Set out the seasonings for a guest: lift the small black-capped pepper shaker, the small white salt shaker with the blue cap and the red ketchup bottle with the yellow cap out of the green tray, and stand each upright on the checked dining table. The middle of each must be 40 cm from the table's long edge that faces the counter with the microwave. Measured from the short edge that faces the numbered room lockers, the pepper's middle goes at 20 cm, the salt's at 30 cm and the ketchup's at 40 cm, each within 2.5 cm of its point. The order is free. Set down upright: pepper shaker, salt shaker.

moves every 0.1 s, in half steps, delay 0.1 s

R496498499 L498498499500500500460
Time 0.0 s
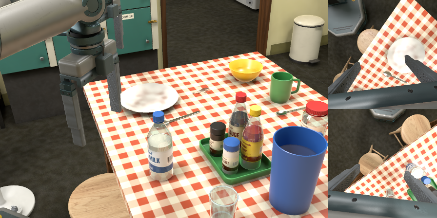C531 R460614424500600500543500590128e391559375 L450624541500600500543500590128e413569617

L504500495500500500460
L512502489500500500460
L530508475501498498477
L552514459499498498500
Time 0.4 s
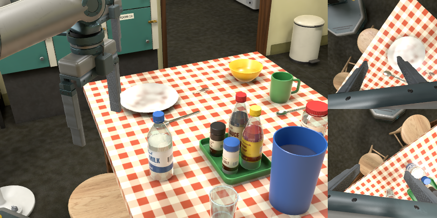C531 R460614424500600500543500590128e391559375 L453624540500600500543500590069e415568615

L573520442497496495500
L591526433496492493500
L599528427497490489500e565474429
L604528424495488488500e564474423
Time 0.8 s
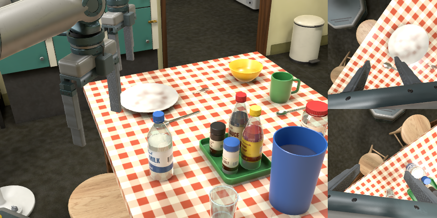C531 R460614424500600500543500590128e391558375 L465628531502600499540500592069e423565608

L604528422496488486500e560478424
L604528424496488486500
L604528424496490486500
L604528424496490486500
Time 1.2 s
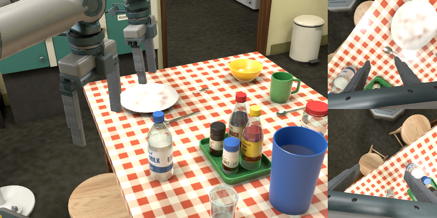C531 R460614424500600500543500590128e391558375 L484634517509600497533500594069e434561595

L604528424496488486500e554502409
L604528424496488486500e550504406
L604526424496488486500e548508401
L604528424496488486500e544516400
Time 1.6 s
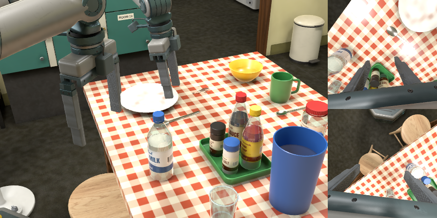C531 R460614424500600500543500590128e391558375 L503640504516599496527500596069e444561579

L604526424496490486500e541522397
L603526426496490486500e538526392
L593522433497492489500e533528393
L577520443498494491500e527528402
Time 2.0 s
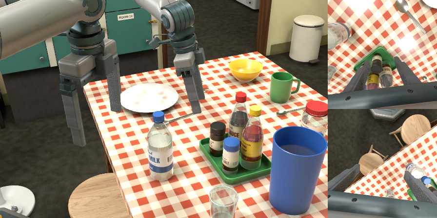C531 R460614424500600500543500590128e391558375 L524646490523597495520500598069e453565557

L557512456
L538508471
L520502483
hold
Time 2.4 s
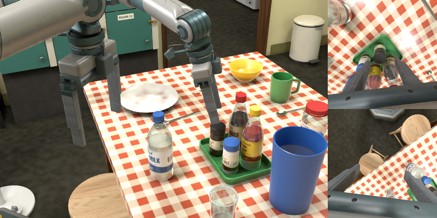C531 R460614423500600500543500590128e391558375 L532648484525597495519500598069e455568548

hold
L498498499
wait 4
L496494501
L494492500
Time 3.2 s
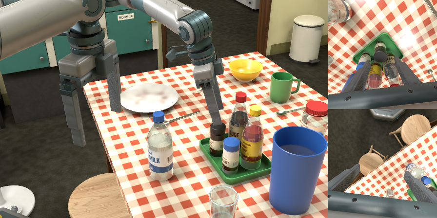C531 R460614424500600500543500590128e391558375 L533648484525597495519500598069e455569546

hold
L496496499
hold
hold
L497508497
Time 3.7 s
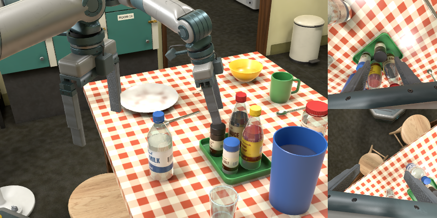C531 R460614424500600500543500590128e391558375 L532648484525597495519500598069e455568547

L497522497
L497546495
L498564493
L500566492
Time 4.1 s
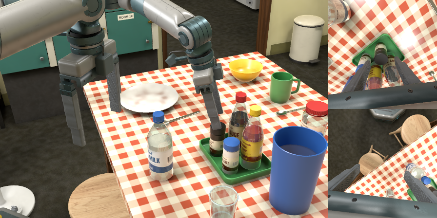C531 R460614424500600500543500590128e391558375 L532655483525597495519500598069e456572545

L502558494e505536474
L502540499e504526478
L501526498e504520480
Le503510484
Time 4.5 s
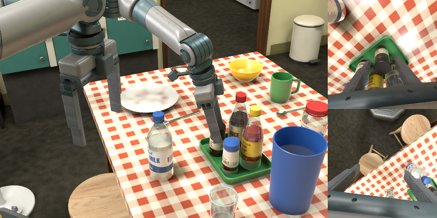C531 R460614424500600500543500590128e391558375 L533663482525597495519500598069e456576543

hold
hold
L496498501500500500463
hold
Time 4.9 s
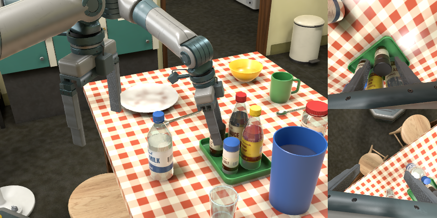C531 R460614424500600500543500590128e391558375 L533665482525597495519500598069e456577543

hold
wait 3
L498488501
L496476505
L495458517501498498500
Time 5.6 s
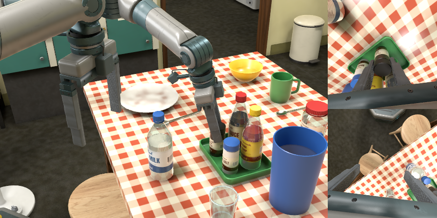C531 R460614424500600500543500590128e391558375 L533665483525597495519500598043e456577543

L490444535
L487440565500496500500
L483444595500494500500
L483454616500492500500
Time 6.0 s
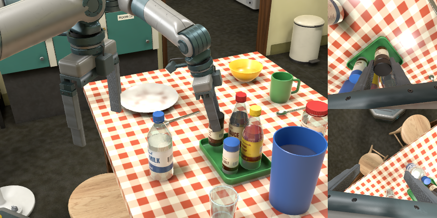C531 R460614424500600500543500590128e391558375 L532657488526597496517500598043e455572550

L484464625500492500500e472482596
L486472627499490502500
L485476629499490502500
L484482631502490501500
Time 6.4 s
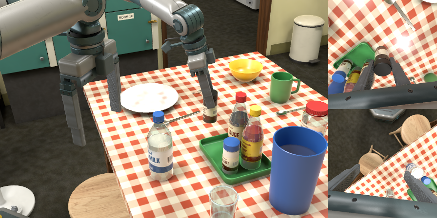C531 R460614424500600500543500590128e391558375 L530650510526596497512500599043e449568568

L486484631502490501500
L486488631500490500500e461502576
L486492631500490500500
L484496631500490500500
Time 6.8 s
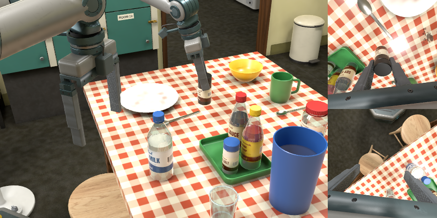C531 R460614424500600500543500590128e391558375 L527648536526597498506500600043e440569588

L484500631502490501500
L486504631502490501500
L488508632500490500500
L491514631500490500500e461516547
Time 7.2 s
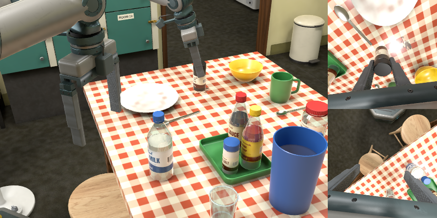C531 R460614424500600500543500590128e391558375 L525648560526597500500500600043e431572600

L491520629501490498500e470516539
L494526619502492499500e475512528
L495534609502494499500
L498538585
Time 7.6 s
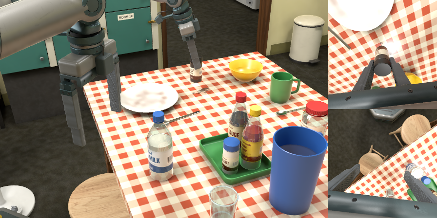C531 R460614424500600500543500590128e391558375 L524652580526597501495500600043e426574606

L499542560500496500500
L498536535
L497526516
hold
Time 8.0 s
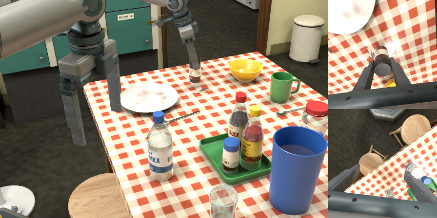C531 R460614424500600500543500590128e391558375 L524660592526597502492500600043e425577608

hold
hold
L498496499
hold
L498500499
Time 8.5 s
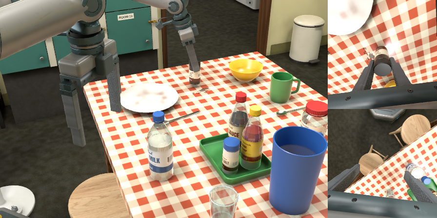C531 R460614424500600500543500590128e391558375 L524662593526597502492500600043e425578608

L496508499
L496514499
L496514499
L496510499
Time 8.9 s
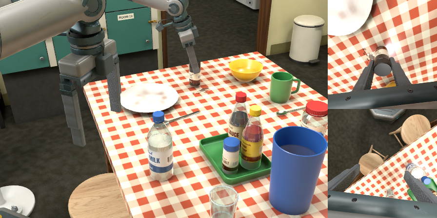C531 R460614424500600500543500590128e391558375 L524664593526597502492500600043e425578607

L496506499
L498502499500500500527
hold
hold
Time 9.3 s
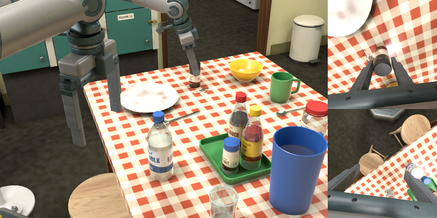C531 R460614424500600500543500590128e391558375 L524666593526597502492500600066e425579607

hold
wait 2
L494484498
L492468498
L487440496501500498500
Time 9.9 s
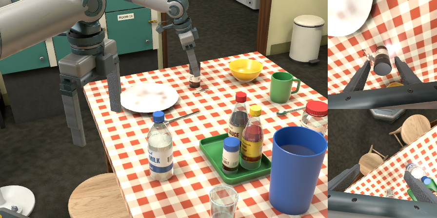C531 R460614424500600500543500590128e391558375 L524665593525597502492500600070e425579607

L481416492
L479398479
L478396460501498498500e490474507
L485414431501498498500e504472493
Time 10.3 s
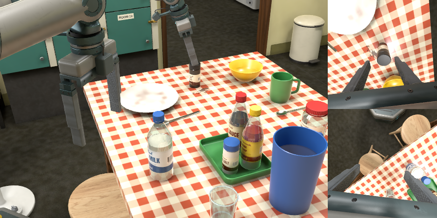C531 R460614424500600500543500590128e391558375 L521650591527596502492500600070e422576611

L493436404501498496500e521472477
L501460382
L506476373501498498500
L510486367499498498500
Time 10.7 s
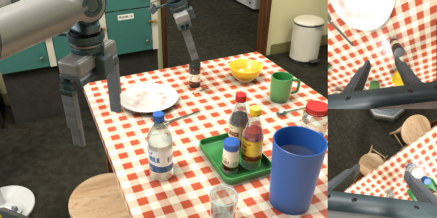C531 R460614424500600500543500590128e391559375 L521640574528596503491499600070e423571609

L510492365499496496500
L510496365
L511498364499498496500e556478423
L510500365499498496500
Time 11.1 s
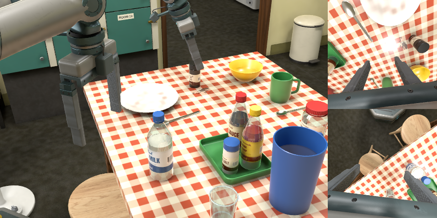C531 R460614424500600500543500590128e391559375 L524639547530595504488500599070e435567595

L508500365499498496500
L506502366501498496500
L504502366501498496500
L504502366499498496500e546490399
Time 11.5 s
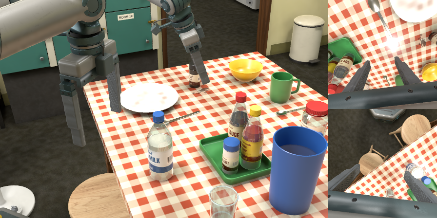C531 R460614424500600500543500590128e391558375 L526640526532595505487499599070e442565584

L504504366499498496500
L506502364499498496500
L508506365499498496500
L512508366499498496500
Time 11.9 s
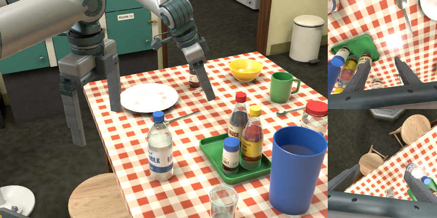C531 R460614424500600500543500590128e391558375 L528641502534594505486500599070e449564566

L517512370499498496500e528510371
L526514374501498496500
L533518380501498496500
L535518396
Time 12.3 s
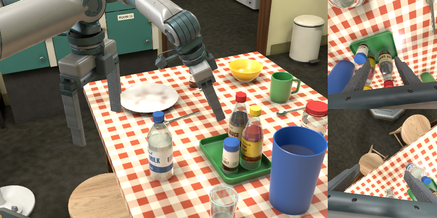C531 R460614424500600500543500590128e391558375 L533644477536593506484499599070e456566538

L532518413
L524512440
L513506462499500498500
L505500483
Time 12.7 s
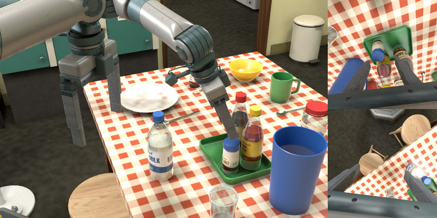C531 R460614423500600500543500590128e391558375 L538647465536593507484499599070e456570524

L500498492
hold
hold
hold
L498508499
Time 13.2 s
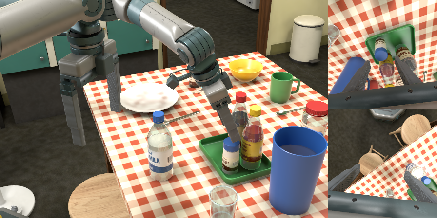C531 R460614424500600500543500590128e391558375 L539647463537593506484500599070e456571521

L500524500
L501548498
L503564497e497540474
L502568499
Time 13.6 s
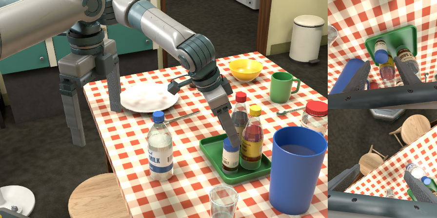C531 R460614424500600500543500590128e391558375 L539653463537593506483500599070e456574520

L504558499
L504540501
L502526501
hold
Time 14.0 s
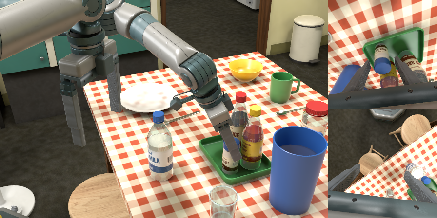C531 R460614424500600500543500590128e391559375 L541663463537593506484500599070e456580518

L496504499
hold
L496498499501500498463
hold
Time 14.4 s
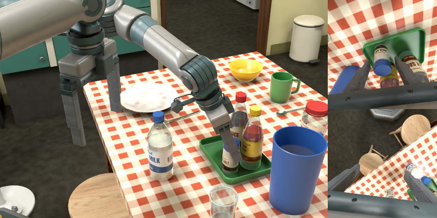C531 R460614424500600500543500590128e391559375 L541664463537593506484500599070e456582517

L498496501
L498496501500500500500
hold
hold
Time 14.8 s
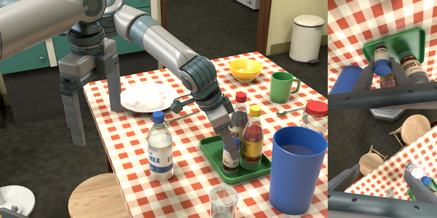C531 R460614424500600500543500590128e391559375 L541665463537593506483500599043e456582517

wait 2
L496486499
L494476500
L493454504
L486438511
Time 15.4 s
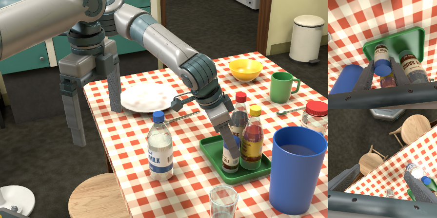C531 R460614424500600500543500590128e391559375 L541662463537593506484500599043e456581517

L476424531
L464420550
L457430577e498444599
L452446599
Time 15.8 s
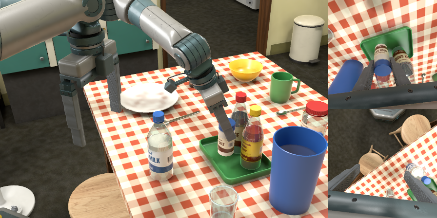C531 R460614423500600500543500590128e391559375 L537650469538592506484500599043e456573527

L454464614
L458476621
L466484623
L474488626e474494609
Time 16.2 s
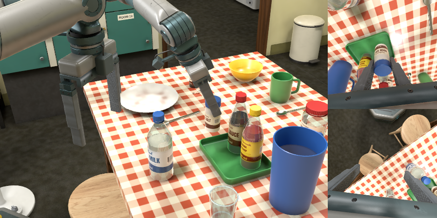C531 R460614424500600500543500590128e391559375 L529644492538592506484500599043e453565555

L481494628e470496604
L488498628
L494502627
L503506626
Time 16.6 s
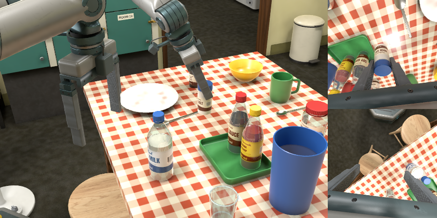C531 R460614424500600500543500590128e391559375 L526644514537593506484500599043e446565574

L509508626
L513512625e469516564
L518514624
L518516622
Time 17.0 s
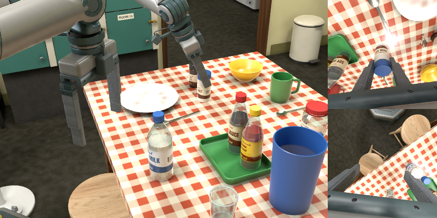C531 R460614424500600500543500590128e391559375 L528646534537593506484500599043e441568585

L518522622
L516526622
L513532612e477524535
L508538600e482518526
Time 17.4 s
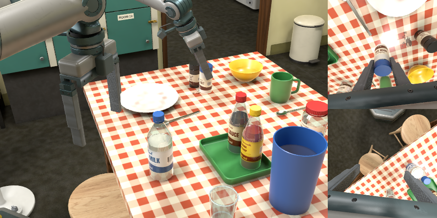C531 R460614424500600500543500590128e391559375 L532651556537593506484500599043e436572595

L503542574
L500542550
L498536529
L496526513
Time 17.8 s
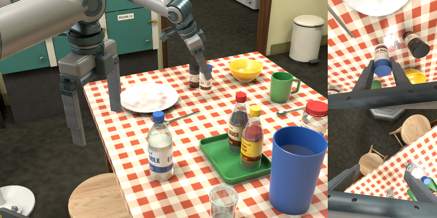C531 R460614424500600500543500590128e391559375 L533660569537593506484500599043e432576599

L497512503
hold
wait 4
L497496497
hold
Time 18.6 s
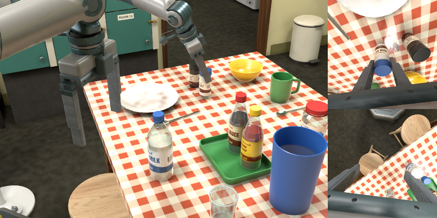C531 R460614424500600500543500590128e391559375 L533662570537593506483500599043e432577599

hold
hold
L498504499
L498512499
L498516499
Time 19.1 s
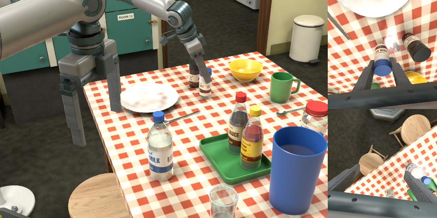C531 R460614424500600500543500590128e391559375 L533662570537593506484500599043e432577599

L496512499
L496508499
L496504499500500500526
hold
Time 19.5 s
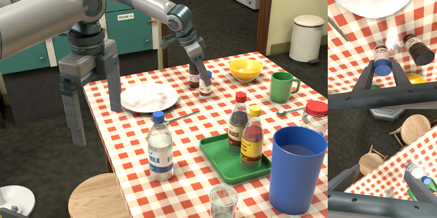C531 R460614424500600500543500590128e391559375 L533665569537593506483500599043e433578599

hold
hold
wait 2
L494486498
L492472498
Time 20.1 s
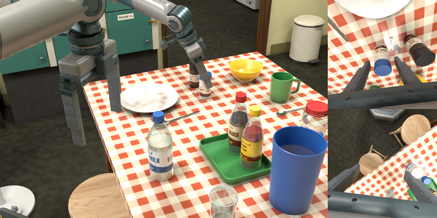C531 R460614424500600500543500590128e391559375 L533665569537593506483500599069e433578599

L490444497501504498500
L489420495501508498500
L492400485501512496500e488472511
L496392470500518494500e492466506
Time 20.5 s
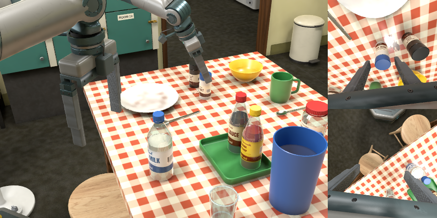C531 R460614424500600500543500590128e391559375 L532658569538592506486500599069e431576601

L505400441500524492500e505468491
L512414416500526492494
L516430394500528492500
L518442382500528492500
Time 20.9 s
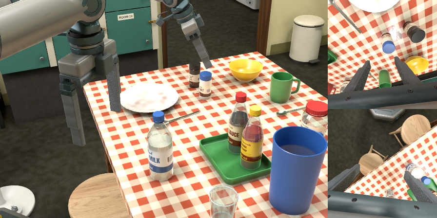C531 R460614424500600500543500590128e391559375 L533641561542591501498500600064e430571601

L519452378500528492500
L518460376498528491500
L520464375498528491500e539480437
L521468373496528491500
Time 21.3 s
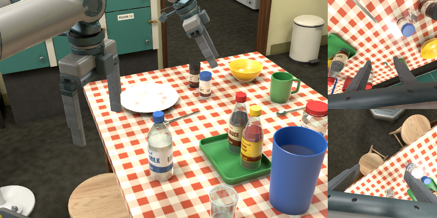C531 R460614424500600500543500590128e391559375 L537632540546589493516499599063e436567593

L523470371496528491500
L523472371496528491500
L525476372496528491500
L525476372496528491500e539496416
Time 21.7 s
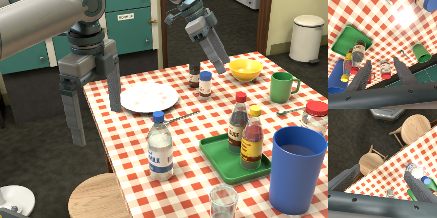C531 R460614424500600500543500590128e391559375 L542627517548586484532500595063e442565582

L525480372496528493500e537496411
L526482370496528493500
L525486374496526493500
L523490380496522493500
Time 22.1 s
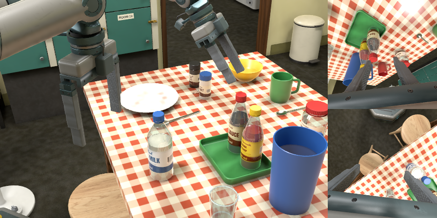C531 R460614424500600500543500590128e391559375 L548623491548583472550500587063e450564563

L520498397495516494500
L515502415
L509502440499504498500
L503500461
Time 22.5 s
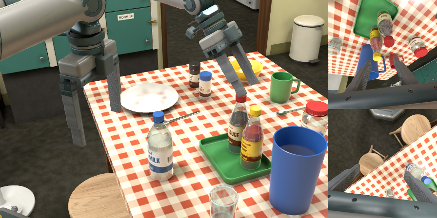C531 R460614423500600500543500590128e391559375 L551624475547581466558500582063e453566553

L499498481
L498498491
hold
hold
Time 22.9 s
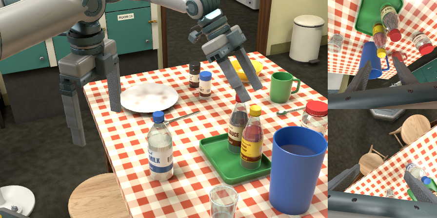C531 R460614424500600500543500590128e391559375 L552624470548581466558500581063e454567548

hold
L499506498
L501516496
L507536492e505522474
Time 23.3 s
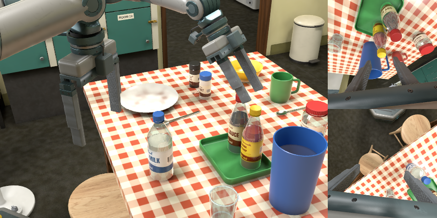C531 R460614424500600500543500590128e391559375 L553626470548581466558500581063e455568547

L510548488e507530469
L510552488e505532470
L507546490
L506530493
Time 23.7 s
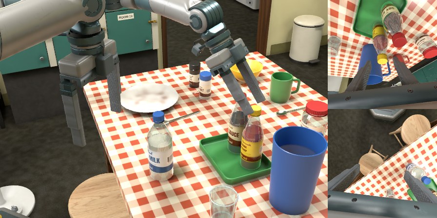C531 R460614423500600500543500590128e391559375 L555633468548581466558500581063e455571545

L502520494
hold
L498502499
hold
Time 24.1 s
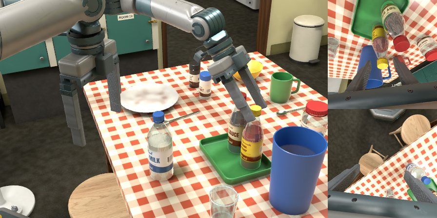C531 R460614424500600500543500590128e391559375 L556637467548581466558500581063e456574542

L496498501500500500460
L496496499500500500460
L496496499501500498460
L496496499501500498485
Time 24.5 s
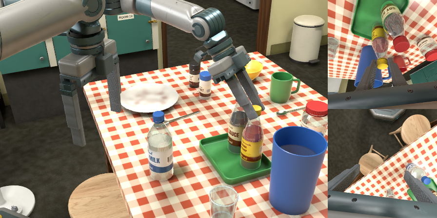C531 R460614424500600500543500590128e391559375 L556637468548581466558500581028e456574542

hold
hold
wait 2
L494488498
L492478498
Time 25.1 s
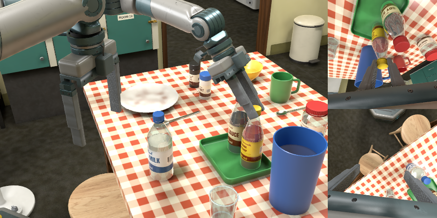C531 R460614424500600500543500590128e391559375 L556637467548581466558500581029e456574543

L478458496
L463440491
L434428489e489452536
L409430490e485446550
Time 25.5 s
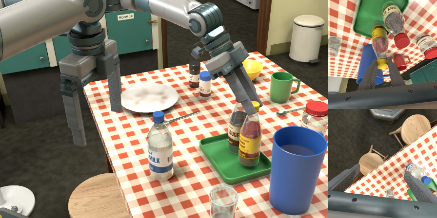C531 R461614424500600500543500590128e391559375 L552631466548581466558499581029e455568547

L397438503e481452565
L396450520e479464573
L412464551e475480584
L433472578e471490592
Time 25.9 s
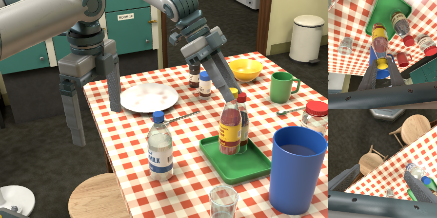C531 R460614424500600500543500590128e391559375 L535621468549581467558499582029e450560561

L460482607e467502597
L481486622e463510598
L498492629e463518591
L508494629e464520581
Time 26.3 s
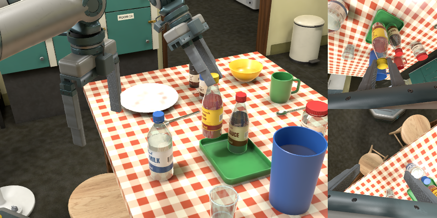C531 R460614424500600500543500590128e391559375 L529619483548581466558499581029e445560575

L515496627e464522573
L520498629e467522563
L525500628e469524556
L527502627e471522548
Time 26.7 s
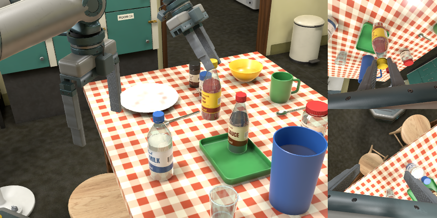C531 R460614424500600500543500590128e391559375 L532619506548581466558500581029e438564589

L530510624e476522539
L533518620
L535530608
L533540593
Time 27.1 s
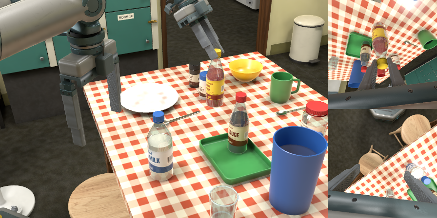C531 R460614424500600500543500590128e391559375 L537621529548581466558500581029e433568598

L524550567
L515550542
L505540520
L500526508
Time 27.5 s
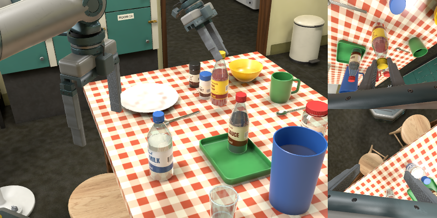C531 R461614424500600500543500590128e391559375 L543632543548581466558500581029e431574600

L498512501
hold
L496496499
hold
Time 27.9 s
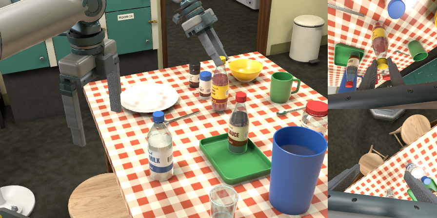C531 R460614424500600500543500590128e391559375 L543635544548581466558500581029e432574600

hold
L496502499
L496510499
L496514499
L496512499
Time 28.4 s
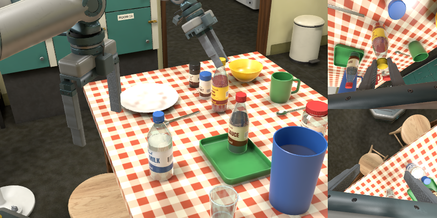C531 R460614424500600500543500590128e391559375 L543636543548581466558500581029e432575600

L496506499
L496502499500500500535
L496498499
hold
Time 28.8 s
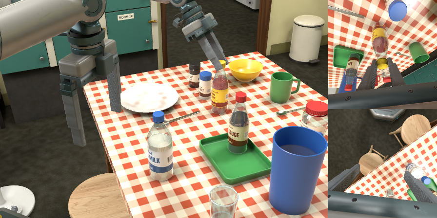C531 R460614424500600500543500590128e391559375 L543638543548581466558500581061e432576600

hold
hold
hold
hold
hold
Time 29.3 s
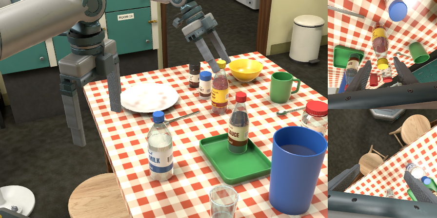C531 R460614424500600500543500590128e391559375 L543638543548581466558500581064e432576600

L494488500
L491476504e500490500
L483452508e491482508
L474432511e485476514
L459412513
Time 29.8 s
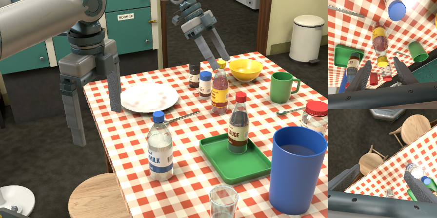C531 R460614424500600500543500590128e391559375 L541634544548581466558500581064e430573602

L447402511
L432410505
L421426498
L423450492
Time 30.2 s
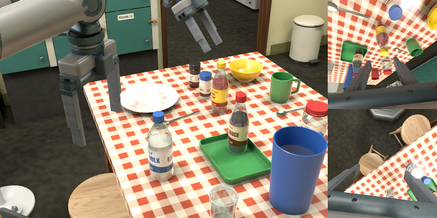C531 R460614424500600500543500590128e391559375 L534620546548581466558499581064e425571607

L430468490500500500540
L446482491499500502540
L462490493499502502540
L478496496499502502524
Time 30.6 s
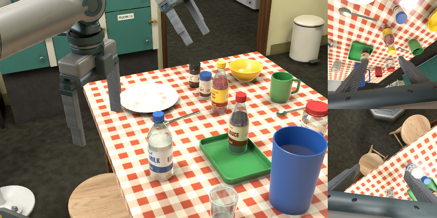C531 R460614424500600500543500590128e391559375 L522613545549581467558499582104e418572613

hold
L495496496500500500500
L497496497
hold
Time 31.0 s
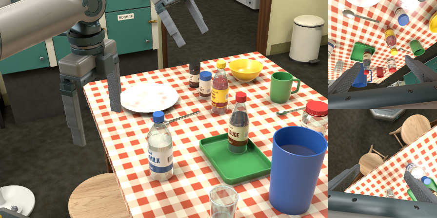C531 R460614424500600500543500590128e391559375 L519613544548581466558500581128e417572614

hold
hold
hold
hold
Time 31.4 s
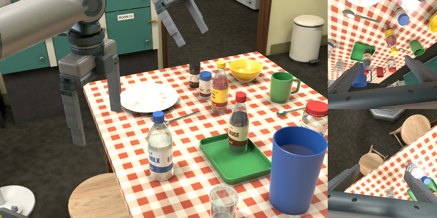C531 R460614424500600500543500590128e391559375 L519613544548581466558500581128e417572614

hold
hold
hold
hold
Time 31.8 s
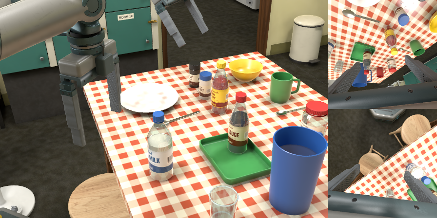C531 R460614424500600500543500590128e391559375 L519613544548581466558500581128e417572614

done
